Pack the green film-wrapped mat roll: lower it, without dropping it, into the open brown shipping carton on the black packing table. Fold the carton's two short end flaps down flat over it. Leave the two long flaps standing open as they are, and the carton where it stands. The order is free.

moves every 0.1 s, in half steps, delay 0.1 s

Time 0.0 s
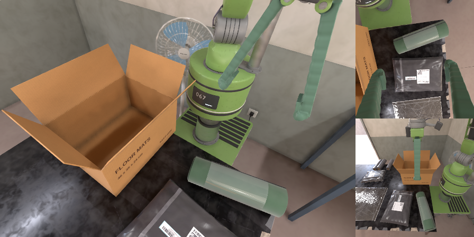C548 R547568323500600500583500444140e556481419

hold
R505516502500502500500
R513542506500504500500
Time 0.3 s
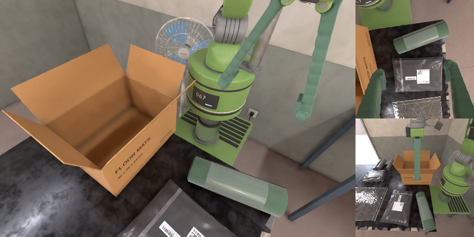C548 R547569323500600500583500444140e556481419

R520568507500512500500
R525586510500522500500
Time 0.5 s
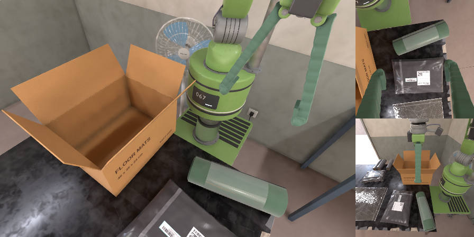C548 R549575324500600500581500441140e556481419

R528588511500530500500
R525578510500534500500
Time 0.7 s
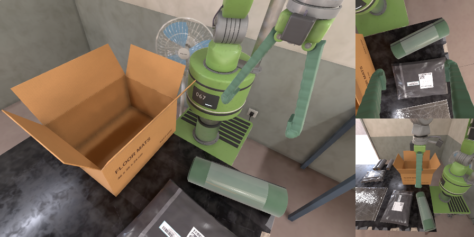C548 R552585325500600501575501434140e557481419

R521572509497536499500
R521572509497538499500
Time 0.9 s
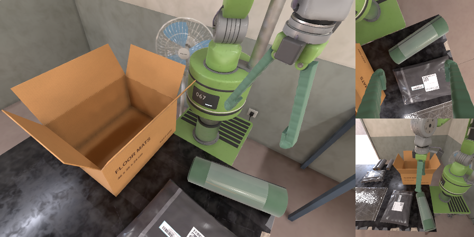C548 R555593326500600501565501424140e558482418

R521570509499538498500
R522572507500536500500
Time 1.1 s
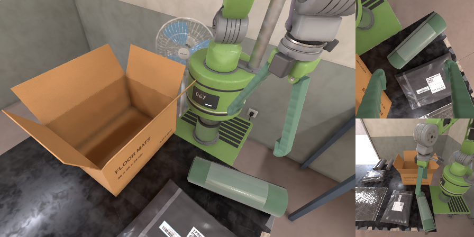C548 R557602327500600500553500415140e558482417

R523572509500536500500
R523570510497536499500
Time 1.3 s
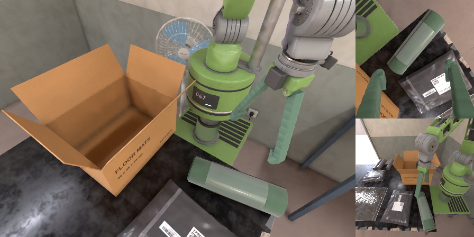C548 R560610328500600501540501408140e559483414

R521570509497536499500
R521572509500536500500
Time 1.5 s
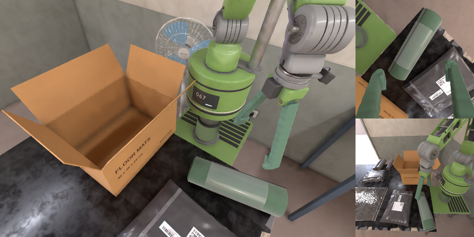C548 R562618329500600500527500404140e560484412

R522574507500536500500
R520572507497536499500
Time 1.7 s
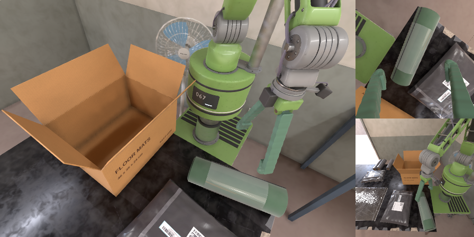C548 R564626330500600501513501401140e561486408

R516572509497536499500
R513572506499536498500
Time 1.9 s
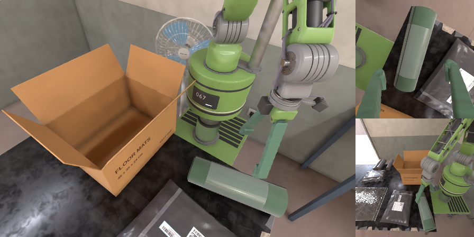C548 R566634331500600500498500400140e562488404

R511578502500536500500
R510584503498536501500
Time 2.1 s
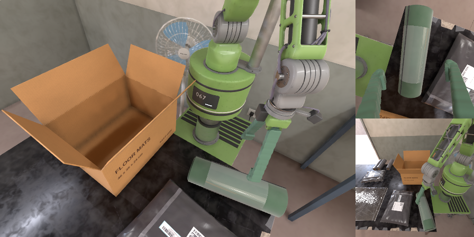C548 R568643331500600501484501401140e563490400

R508590505497530499500
R506594504497522499500
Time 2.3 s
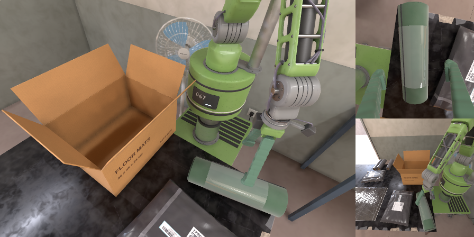C548 R569652332500600501471500404140e564494394

R503584501498514501500
R502562499
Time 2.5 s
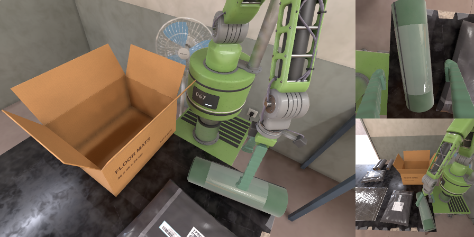C548 R569663332500600501464500407140e565499387

R502534499
R500512500
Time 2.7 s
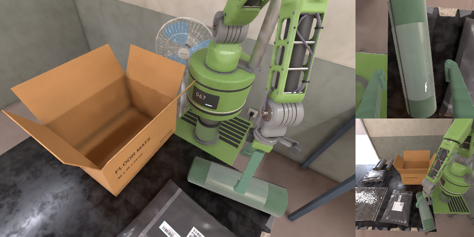C548 R570669332499600501463500407140e565503382

hold
hold
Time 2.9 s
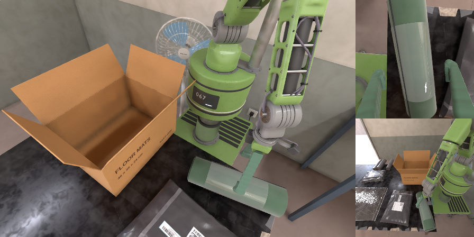C548 R570670332499600500463500407140e565504381

R501528502
R500558500
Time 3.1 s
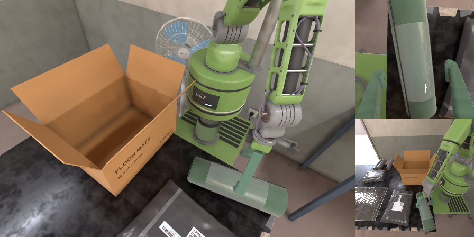C548 R570670332500600500463499407140e565504381

R501578497
R500586500499500498500
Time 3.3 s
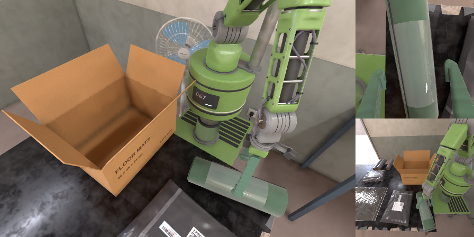C548 R570678332499600500463500407140e566508377

R501588502
R500586500
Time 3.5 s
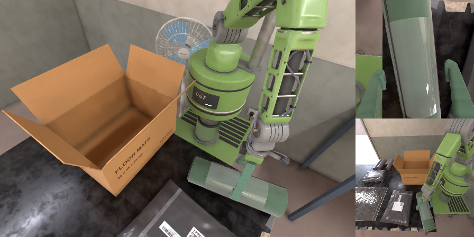C548 R570688332500600501463501407140e566515371

R500574500
R500560500
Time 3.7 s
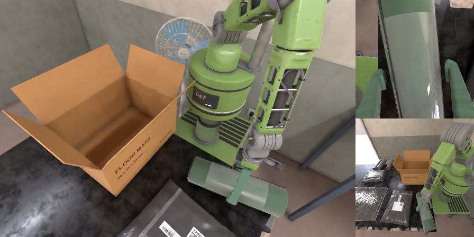C548 R570698332500600501463501407140e567523366

R500548500
R500540500
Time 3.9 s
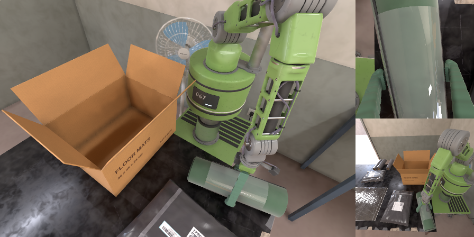C548 R570704332500600500463501407140e567528362

R501534502
R500530506
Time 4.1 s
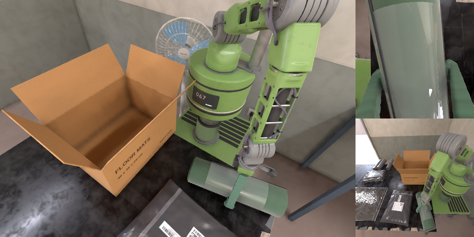C548 R570708331500600500463500407140e567532360

R501518504
hold
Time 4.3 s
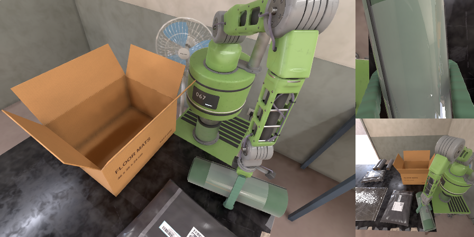C548 R570711332500600500463500407140e567535359

R500500500
R499500498500500500468
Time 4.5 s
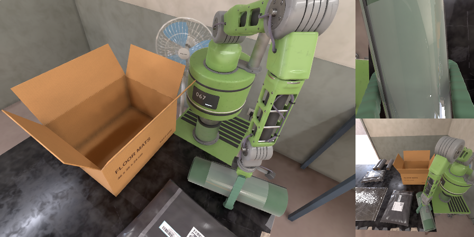C548 R570711332500600500463500407140e567535359

hold
hold
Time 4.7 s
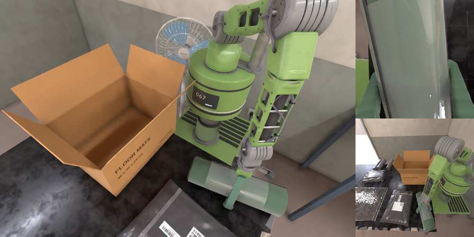C548 R570711332500600500463500407140e567535359

hold
hold
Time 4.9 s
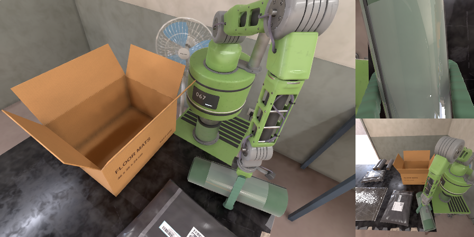C548 R570711332500600500463500407139e567535359

hold
hold
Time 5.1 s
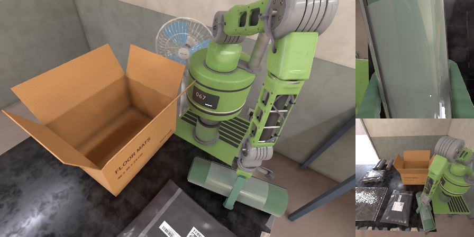C548 R570711332500600500463500407138e567535359

hold
hold
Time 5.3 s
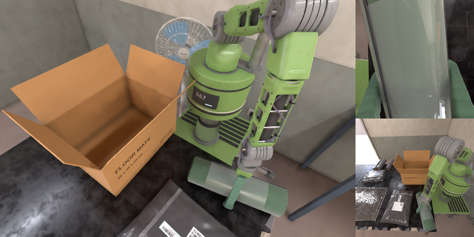C548 R570711332500600500463500407138e567535359

hold
R500484500
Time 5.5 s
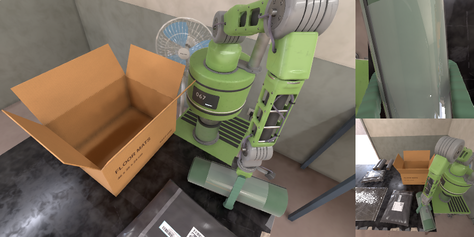C548 R570711332500600500463500407138e567535359

R500466500
R500440500
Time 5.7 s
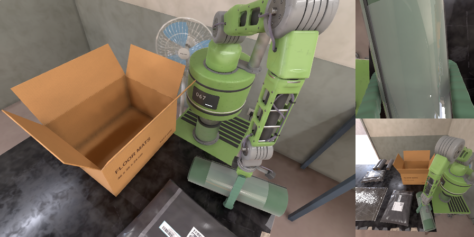C548 R570709332500600500463500407138e567535359

R497416503
R494398502500498500500
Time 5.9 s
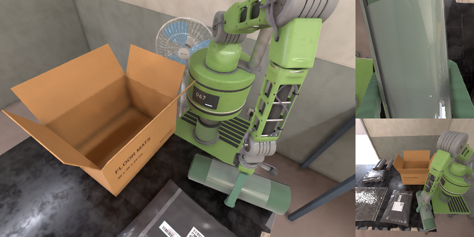C548 R570703332500600500463500407138e567530361

R493390503502494499500
R488390502503488501500
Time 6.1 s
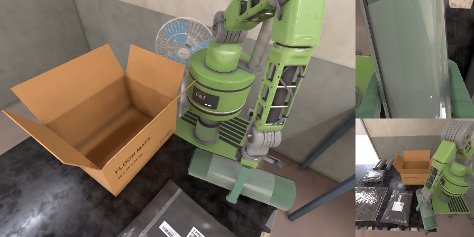C548 R569691332500600499464499407138e566521367

R482390505501484502500
R479390508500476500500
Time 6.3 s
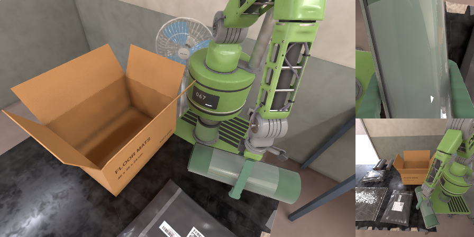C548 R567680333500600500470500405138e565512374

R476390509502470499500
R472392511503468501500
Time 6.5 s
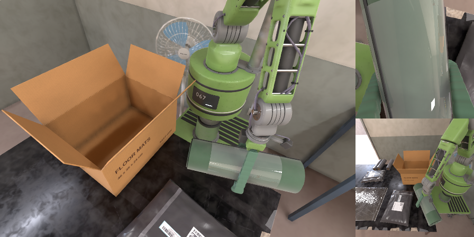C548 R565668334500600499481499402138e563504382

R468394512503468501500
R461396515502466499500
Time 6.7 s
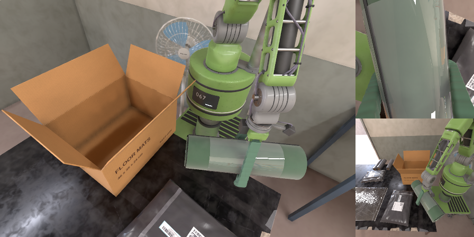C548 R562656335500600499494499400138e561497390

R455398517500466500500
R450400519501466502500
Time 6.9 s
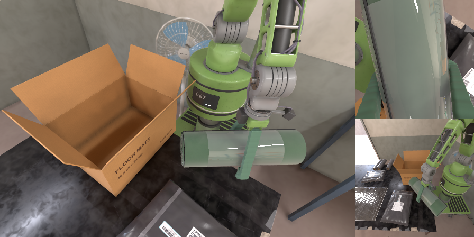C548 R557645337501600499508499400138e558491398

R446404521501466504500
R440408521503466503500
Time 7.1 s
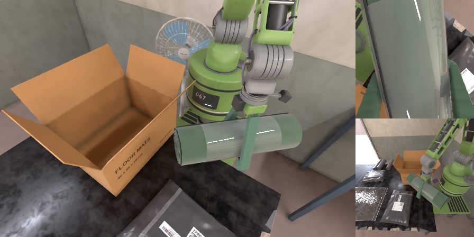C548 R552635340501600499522499403138e556486407

R434412523503468501500
R431416526501468502500
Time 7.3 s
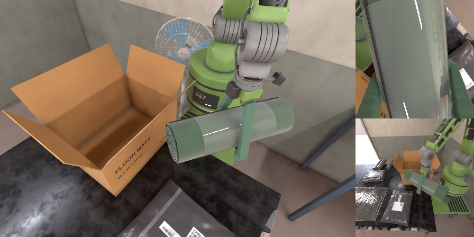C548 R545626342501600500536499407138e555483415

R427420528500466504500
R423422529501466504500
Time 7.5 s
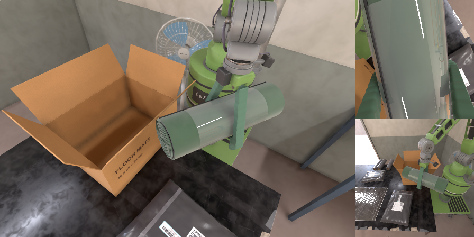C548 R537617345501600499548499413138e553480422

R422424530501468504500
R420426533501468504500
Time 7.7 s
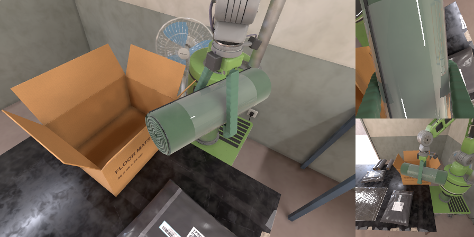C548 R529609349501600500560499420138e552479428

R421428534501468504500
R416438537501470504500
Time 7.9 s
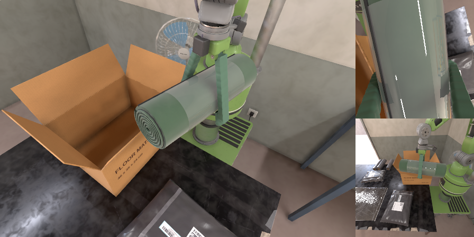C548 R521602353501600500571499429138e552478433

R411452541501476504500
R406472547501484502500
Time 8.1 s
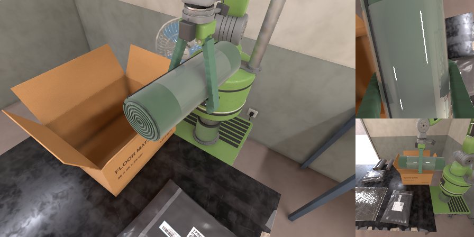C548 R511596357501600500579499438137e551477437

R403490550501490502500
R403504548501496504500
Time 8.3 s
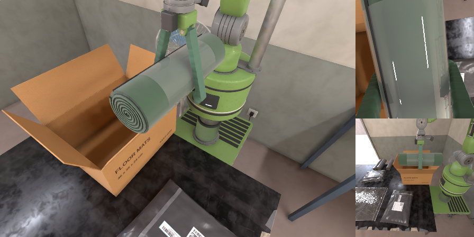C548 R501594363502600499582498443137e550477438

R402512546
R404516545
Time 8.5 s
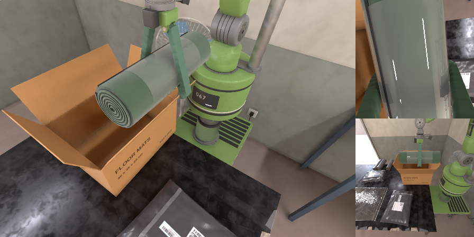C548 R491596368502600499583498444137e547477438

R404520545
R405524547
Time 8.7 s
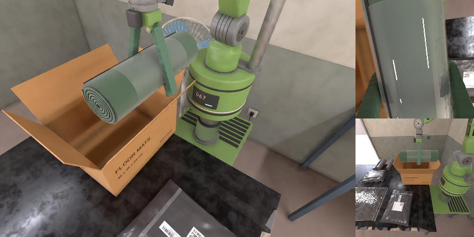C548 R480598373502600500583498444137e543478437

R406528545
R408534544
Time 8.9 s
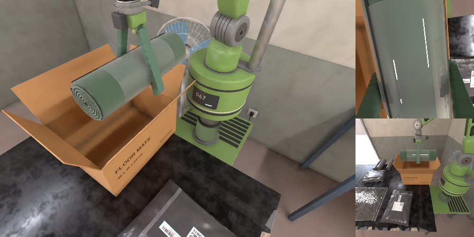C548 R470602378502600500583498444137e538479435

R409538543
R413546542
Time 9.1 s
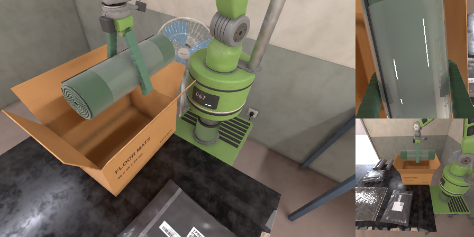C548 R460607383502600500583498444137e532481433

R417554540
R426564535
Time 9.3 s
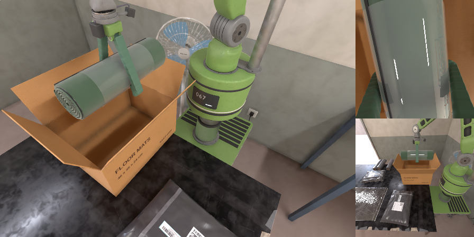C548 R451613388502600500583498444137e525483432

R436570529
R455568522
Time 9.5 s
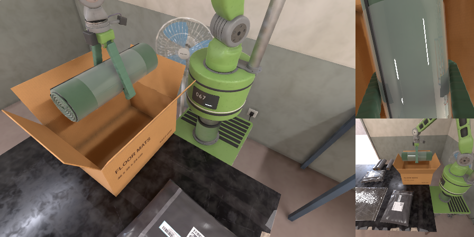C548 R443621392502600500583499444137e517487430

R473560513
R488544507
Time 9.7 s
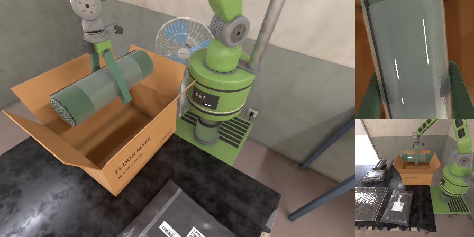C548 R439629394501600500583499444137e510490429

R494528502
R498510501
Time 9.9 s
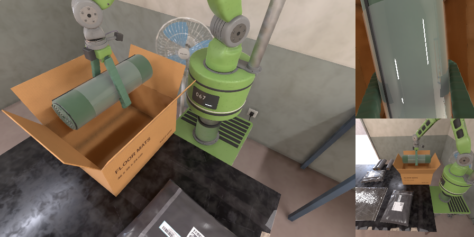C548 R438634394501600500583500444137e507493428

hold
R500494500
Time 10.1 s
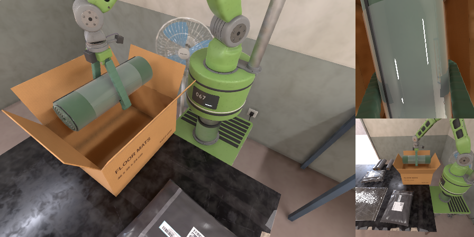C548 R438636394500600500583500444137e506493427

hold
R500498500
R500516500
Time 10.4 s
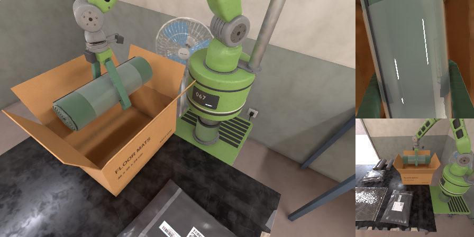C548 R438636394500600500583500444137e506493427

R500540500
R500566500
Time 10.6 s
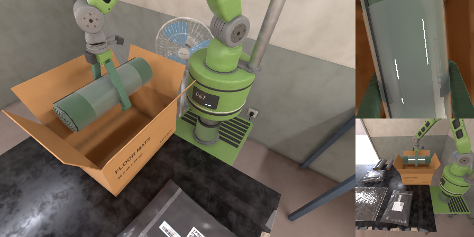C548 R438638394500600500583500444137e505494427

R501584502
R501590502
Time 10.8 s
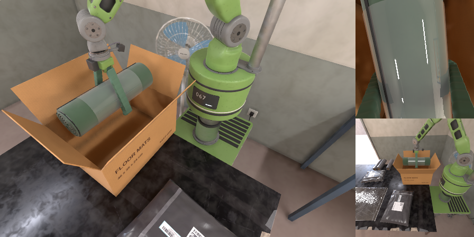C548 R438646394500600500583500444137e501497425

R501590502
R503590501
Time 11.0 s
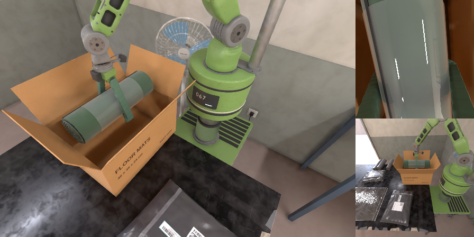C548 R438657394501600500583500444137e496502422

R502592499
R500590500
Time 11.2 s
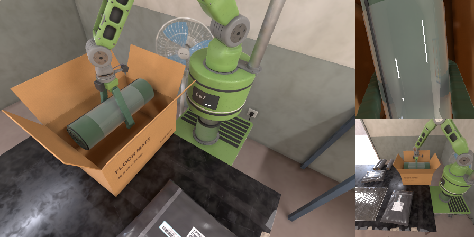C548 R438668395501600500583500444137e490508420

R500590500
R503590501
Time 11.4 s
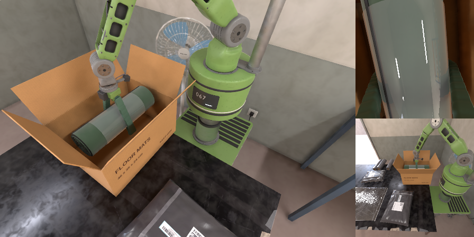C548 R438679394501600500583500444137e485515417

R503586501
R500570500
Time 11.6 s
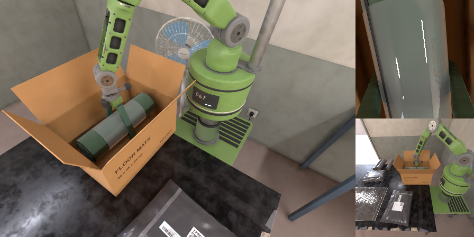C548 R438690394501600500583500444137e480523415

R500554500
R500538500
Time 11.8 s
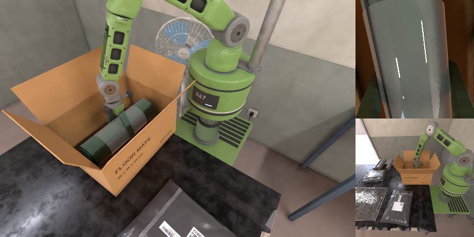C548 R438700394501600500583500444137e476530413

R503528501
R501518502
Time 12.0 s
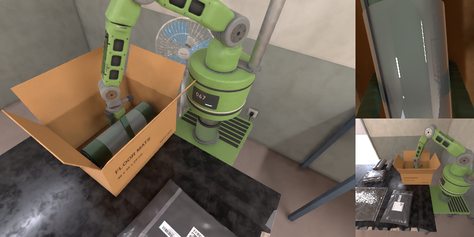C548 R438705394500600500583500444137e474535412

R500516500498500501510
R500508500
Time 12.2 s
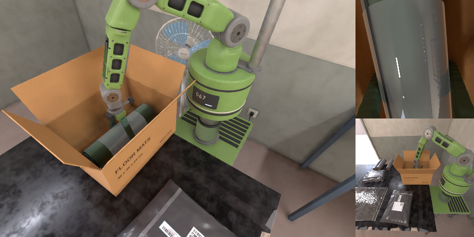C548 R438708394500600500583500444137e473537411

hold
hold
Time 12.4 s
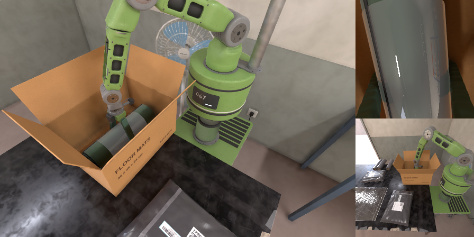C548 R438709394500600500583500444137e473538411

hold
hold
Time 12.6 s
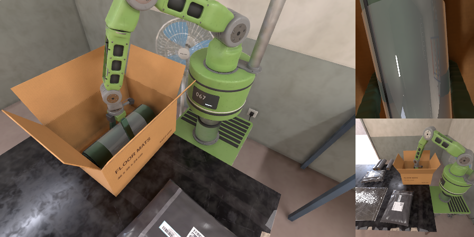C548 R438709394500600500583500444140e473538411

hold
hold
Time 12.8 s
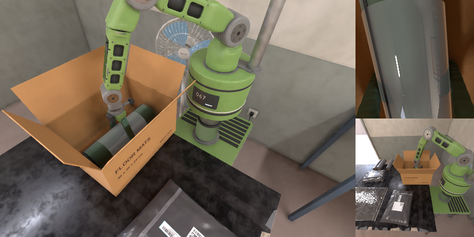C548 R438709394500600500583500444140e473538412

R500472500
R500440500
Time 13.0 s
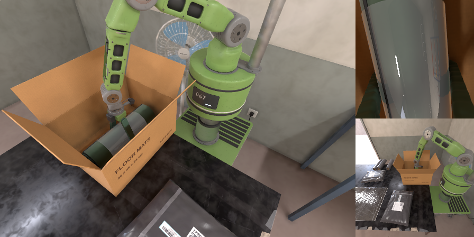C548 R438709395500600500583499444140e473538412

R503414501
R503400501502500499500
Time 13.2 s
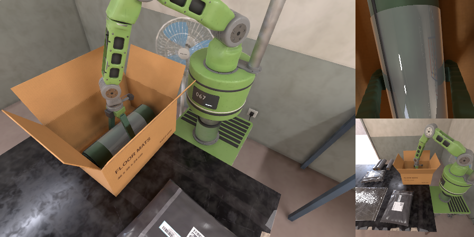C548 R438700395500600499583500444140e475532413

R500392500502504499500
R500390500501508497500
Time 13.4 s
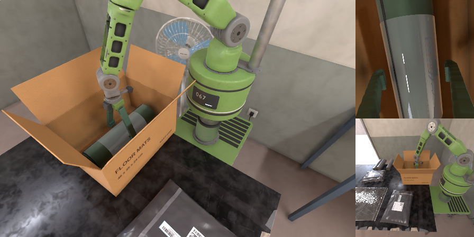C548 R438688395499600500582500443140e480524415

R505392507501518497500
R507398512501530497500
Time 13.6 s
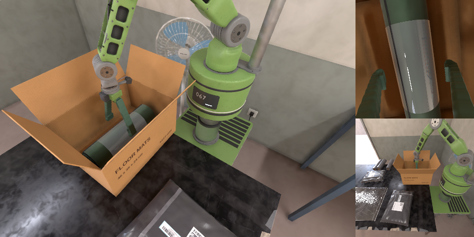C548 R438676395499600500580500440140e485515417

R513408517501536497500
R515420522501536497500
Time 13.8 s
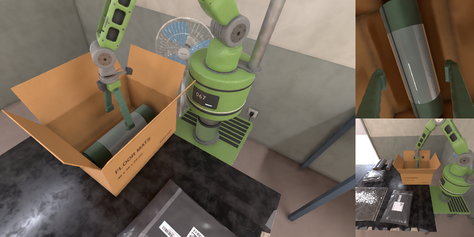C548 R439665396499600500571500430140e491507421

R520428529501536497500
R522430534500538500500
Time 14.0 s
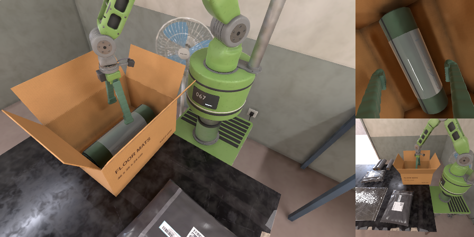C548 R441656399500600500561500421140e497501424

R526434539500538500500
R529436542501538497500
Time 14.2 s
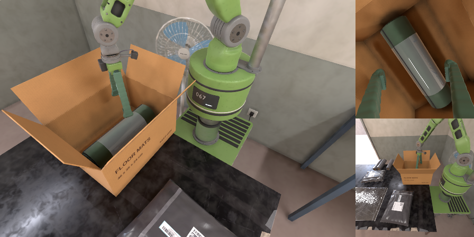C548 R444648403499600499548500412140e503495428

R530438544501536497500
R528440545501536497500
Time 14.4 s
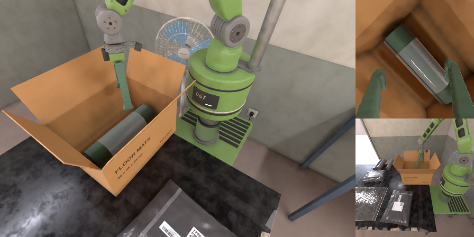C548 R447641408499600499535500406140e509490432

R531440546501538497500
R530440544501538497500
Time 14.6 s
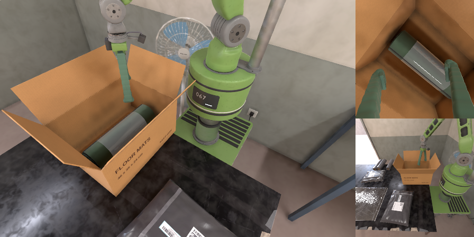C548 R451634413499600499521499402140e516486437

R530440544501536497500
R531440546503536497500
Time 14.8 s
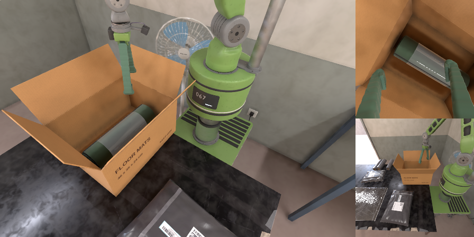C548 R454628418499600499506499400140e523483441

R531440546503538497500
R531442546502538499500
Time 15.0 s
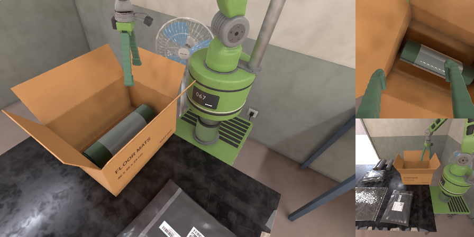C548 R457621423500600499492499400140e530480444

R532444550502536499500
R535450553501536497500
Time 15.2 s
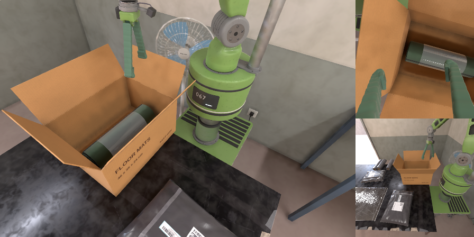C548 R461614429499600499477499403140e538478447

R536464555501538497500
R536478555503536497500
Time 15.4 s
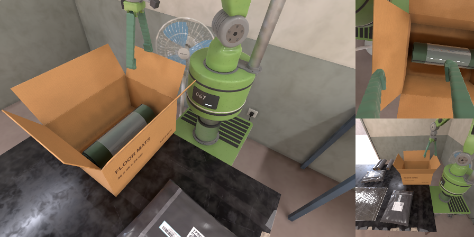C548 R465609435499600499463498407140e545476450

R533496547503530497500
R523516538502522499500
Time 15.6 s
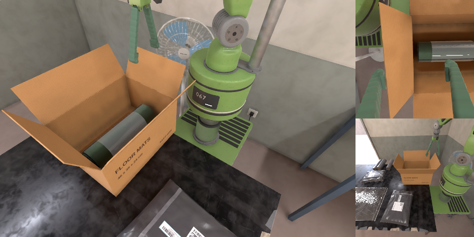C548 R469607441499600499451499413140e551476452

R517544528502512499500
R514562520
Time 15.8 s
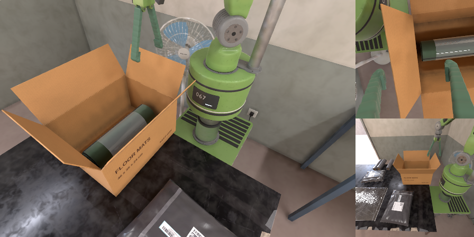C548 R471610444499600499445499417140e554476452

R507560512
R503546507
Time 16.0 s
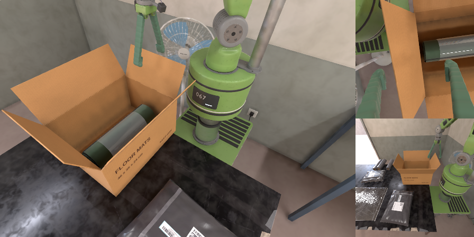C548 R473617446500600499444499417140e550476452

R503524503
hold
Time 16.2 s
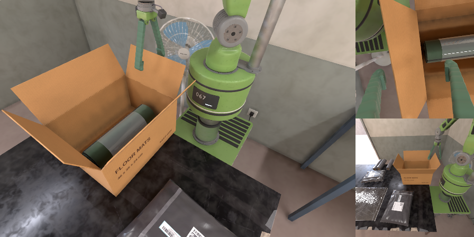C548 R473622447500600500444500417140e547476452

hold
hold
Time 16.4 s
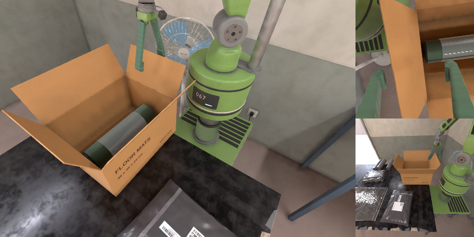C548 R473622447500600500444500417140e546476452

R492500490
R486496480
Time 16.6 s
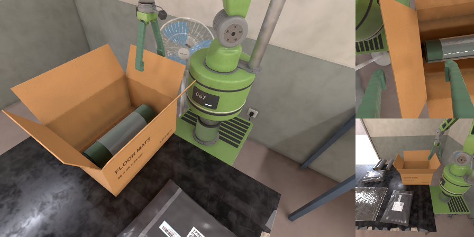C548 R473622447500600500444500417140e547476452

R479490467
R472482459
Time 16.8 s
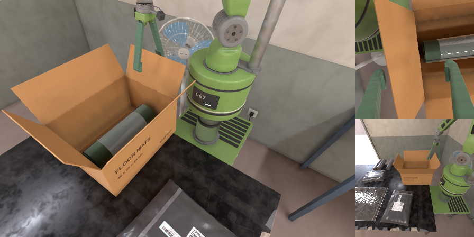C548 R471621444500600500444500417140e545476451

R466482451
R460486440
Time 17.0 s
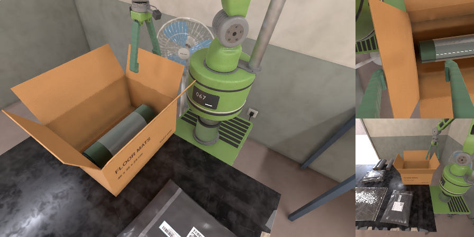C548 R468619439500600501444501417140e543477450

R453494428
R445506418
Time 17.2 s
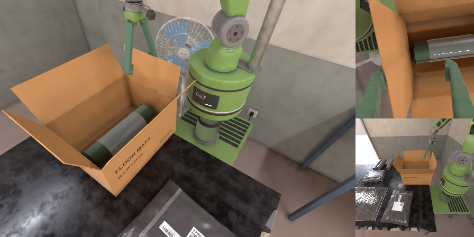C548 R463617432500600501444501417140e540477449

R444520416
R446534420
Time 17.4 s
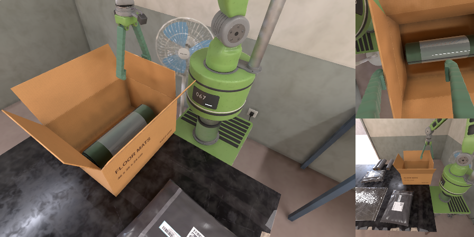C548 R457619422501600501444501417140e533479445

R451552427
R455566434
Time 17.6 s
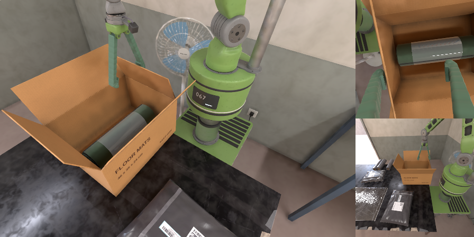C548 R451623414501600501444502417140e525482441

R461576444
R470580456
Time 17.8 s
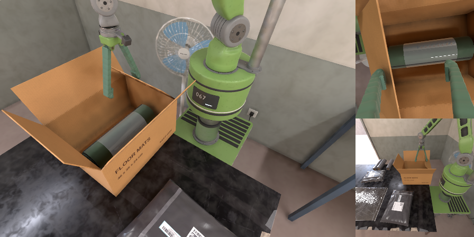C548 R446631407501600501444502417140e517486436

R478568470
R487554482
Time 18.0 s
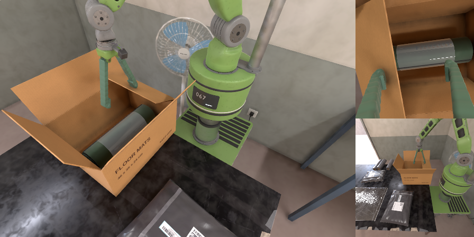C548 R443640402501600501444502417140e509491431

R492538490
R496528495
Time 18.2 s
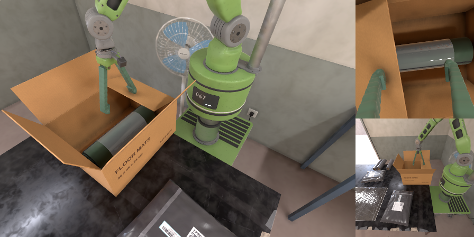C548 R442645401501600501444501417140e505494428

R497520497
R499512498
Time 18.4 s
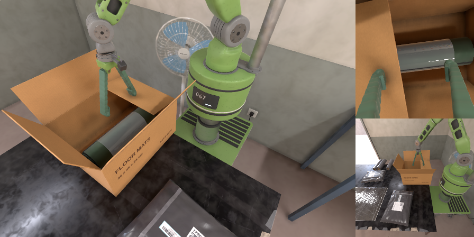C548 R442648400500600500444501417140e503495428

R499506498
R500502500
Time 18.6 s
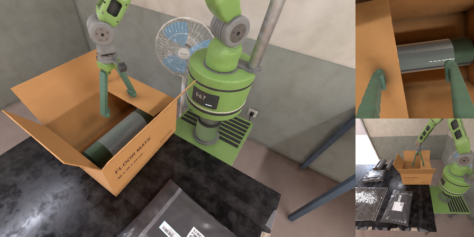C548 R442649400500600500444500417140e502496427

hold
hold
R495474491
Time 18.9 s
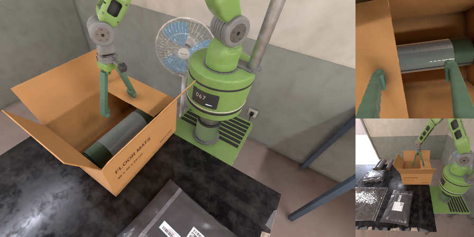C548 R441649400500600500444500417140e502496427

R486450480
R474440459
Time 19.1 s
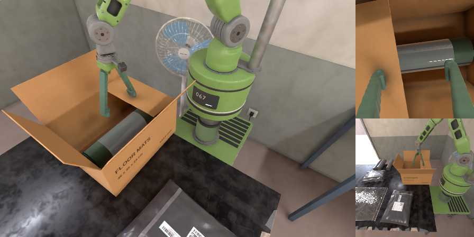C548 R441647399500600500444500417140e503495427

R460440440
R451442429500500500500
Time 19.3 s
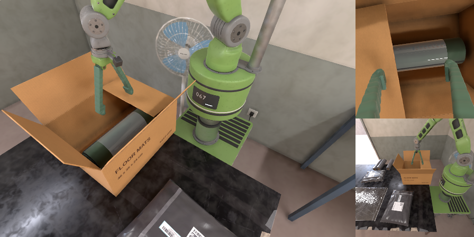C548 R438640395500600500444499417140e505494427

R450444425498500501500
R452442424496500501500
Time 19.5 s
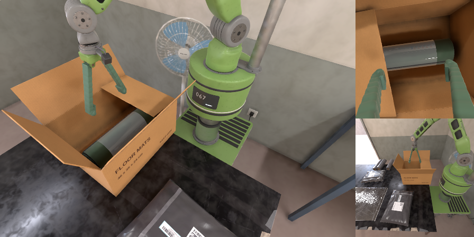C548 R433633387500600500444500417140e504496424

R450442425
R450444425
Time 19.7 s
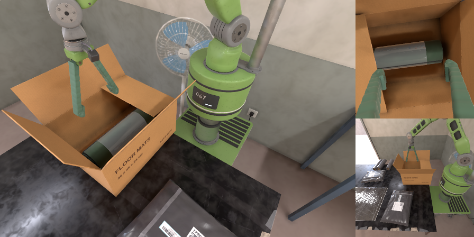C548 R427627379499600499444499417140e502498421

R450444425496500501500
R449446423
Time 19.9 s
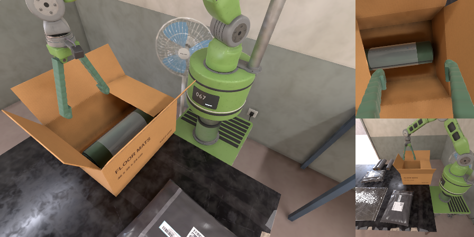C548 R422620370500600499444499417140e499502417

R447452424497500503500
R447466424
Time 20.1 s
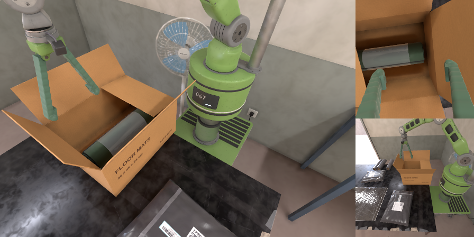C548 R416613362499600498444498417140e496507413

R452478431
R461496444
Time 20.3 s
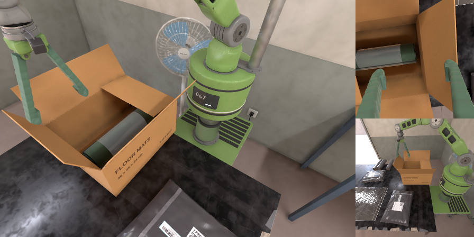C548 R410609353499600498444498417140e491514408

R471516458
R478540470
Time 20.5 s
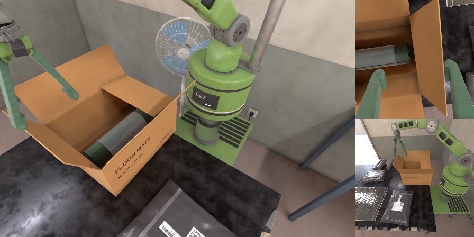C548 R406608347499600498444498417140e487523403

R483560477
R488562485
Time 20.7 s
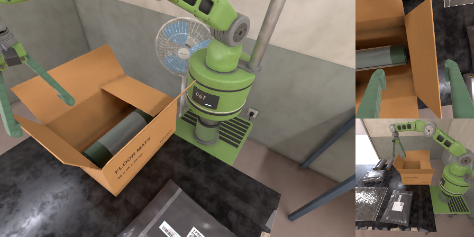C548 R404612343499600498444497417140e484529400

R493548492
R502524506
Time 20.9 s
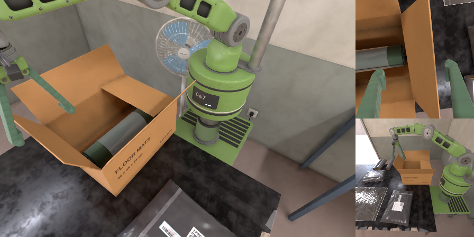C548 R402619342499600498444497417140e482533399

R512506519
R521488533
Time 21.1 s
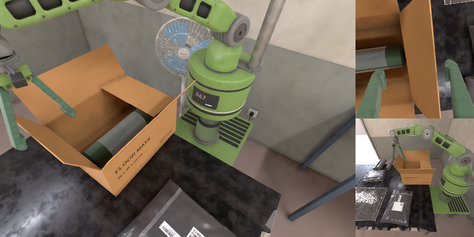C548 R402623342498600498444497417140e483533399

R529480542500500500500
R535478553
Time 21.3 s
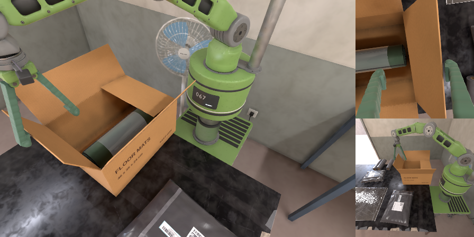C548 R405622345498600497444497417140e485526402

R541482562501500497500
R550490575503500497500
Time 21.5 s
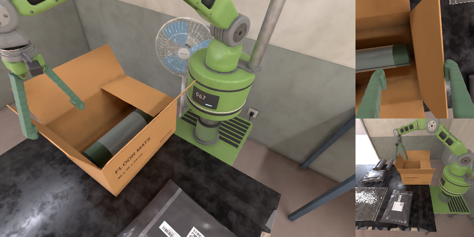C548 R408619351498600497444496417140e489518406

R556502584
R558516585503500497500
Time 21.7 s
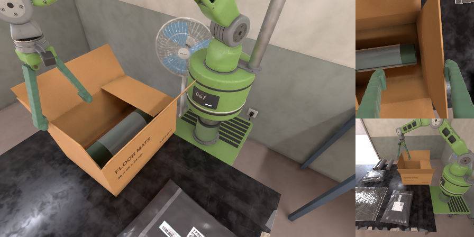C548 R414618359498600497444497417140e494510411

R557532583505500496500
R550554575
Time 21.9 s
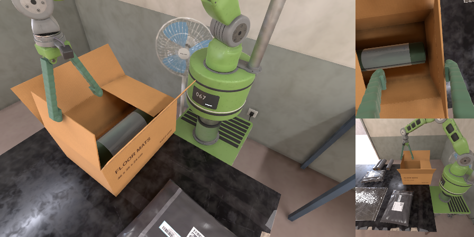C548 R420620368499600498444497417140e499502417

R545566566
R536572555
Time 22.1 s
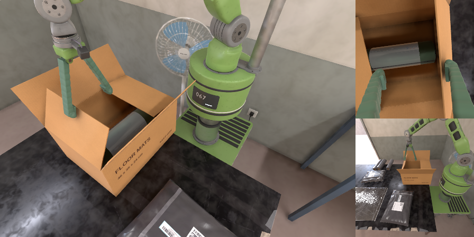C548 R426625377499600499444498417140e502499420

R526572541
R519564527
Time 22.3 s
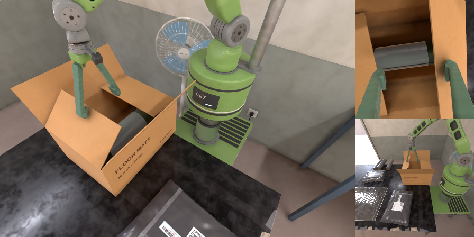C548 R430633383499600499444499417140e502498422

R514552520
R509540514502500499500
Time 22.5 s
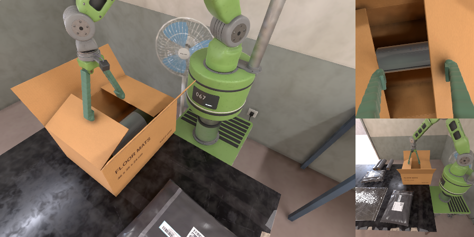C548 R433641387500600499444499417140e500499422

R505530507
R501520504
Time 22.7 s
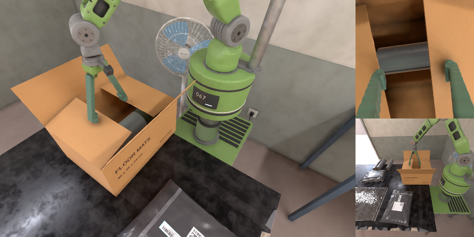C548 R434646388500600500444500417140e499500422

R501512504
R501506502
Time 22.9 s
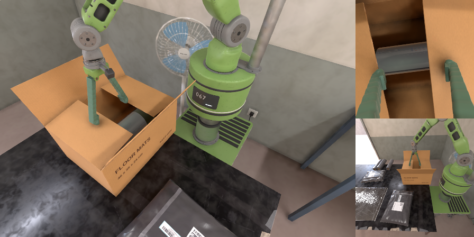C548 R434648389500600500444500417140e498501422

hold
hold
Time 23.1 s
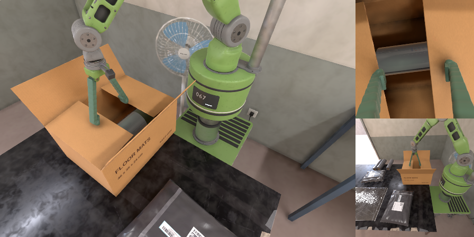C548 R434649389500600500444500417140e498501422

hold
R499474498
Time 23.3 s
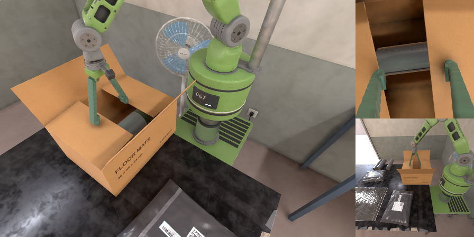C548 R434649389500600500444500417140e498501422

R499444498
R503420501
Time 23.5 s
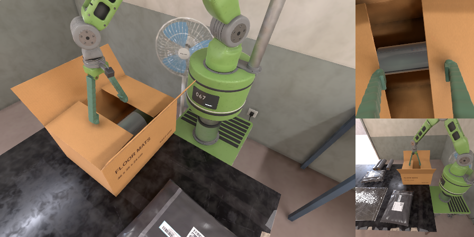C548 R434645389500600500444500417140e499500422

R500406500
R500400500
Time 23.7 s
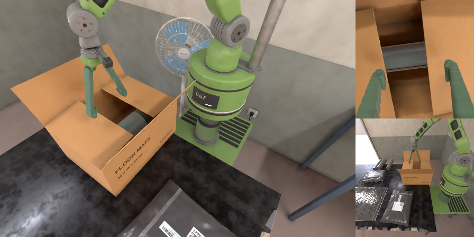C548 R434635389500600500444499417140e503497424

R500400500
R500402500
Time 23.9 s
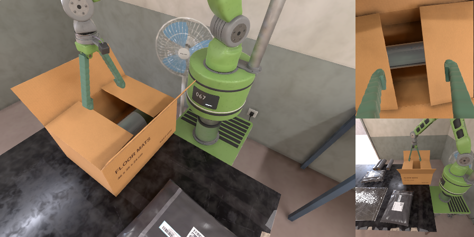C548 R434624389499600500444499417140e508493426

R500408500
R500428500
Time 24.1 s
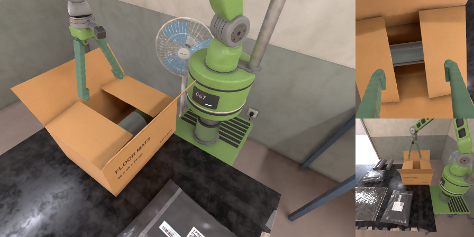C548 R434613389499600500444499417140e512490429

R500452500
R500476500
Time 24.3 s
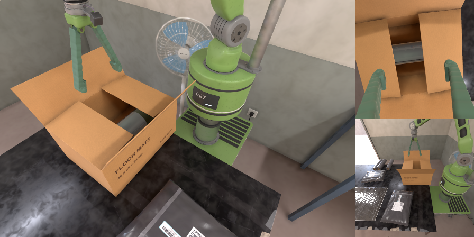C548 R434605389500600500444499417140e514488430

R500494500
hold
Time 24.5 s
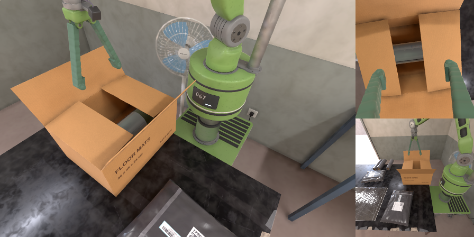C548 R434603389500600500444500417140e515488430

hold
hold
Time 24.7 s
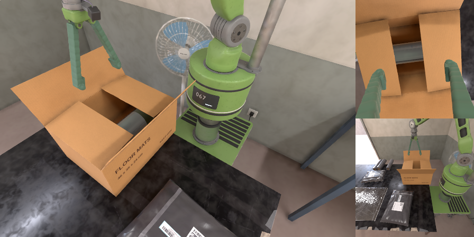C548 R434604389500600500444500417140e515488430

hold
hold
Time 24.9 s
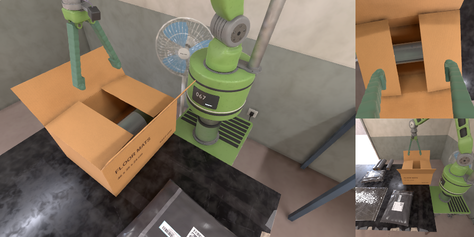C548 R434604389500600500444500417140e515488430

hold
hold
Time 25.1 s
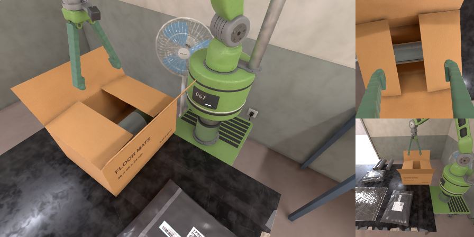C548 R434604389500600500444500417140e515488430

hold
hold
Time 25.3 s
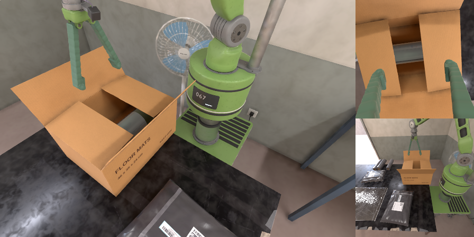C548 R434604389500600500444500417140e515488430

done
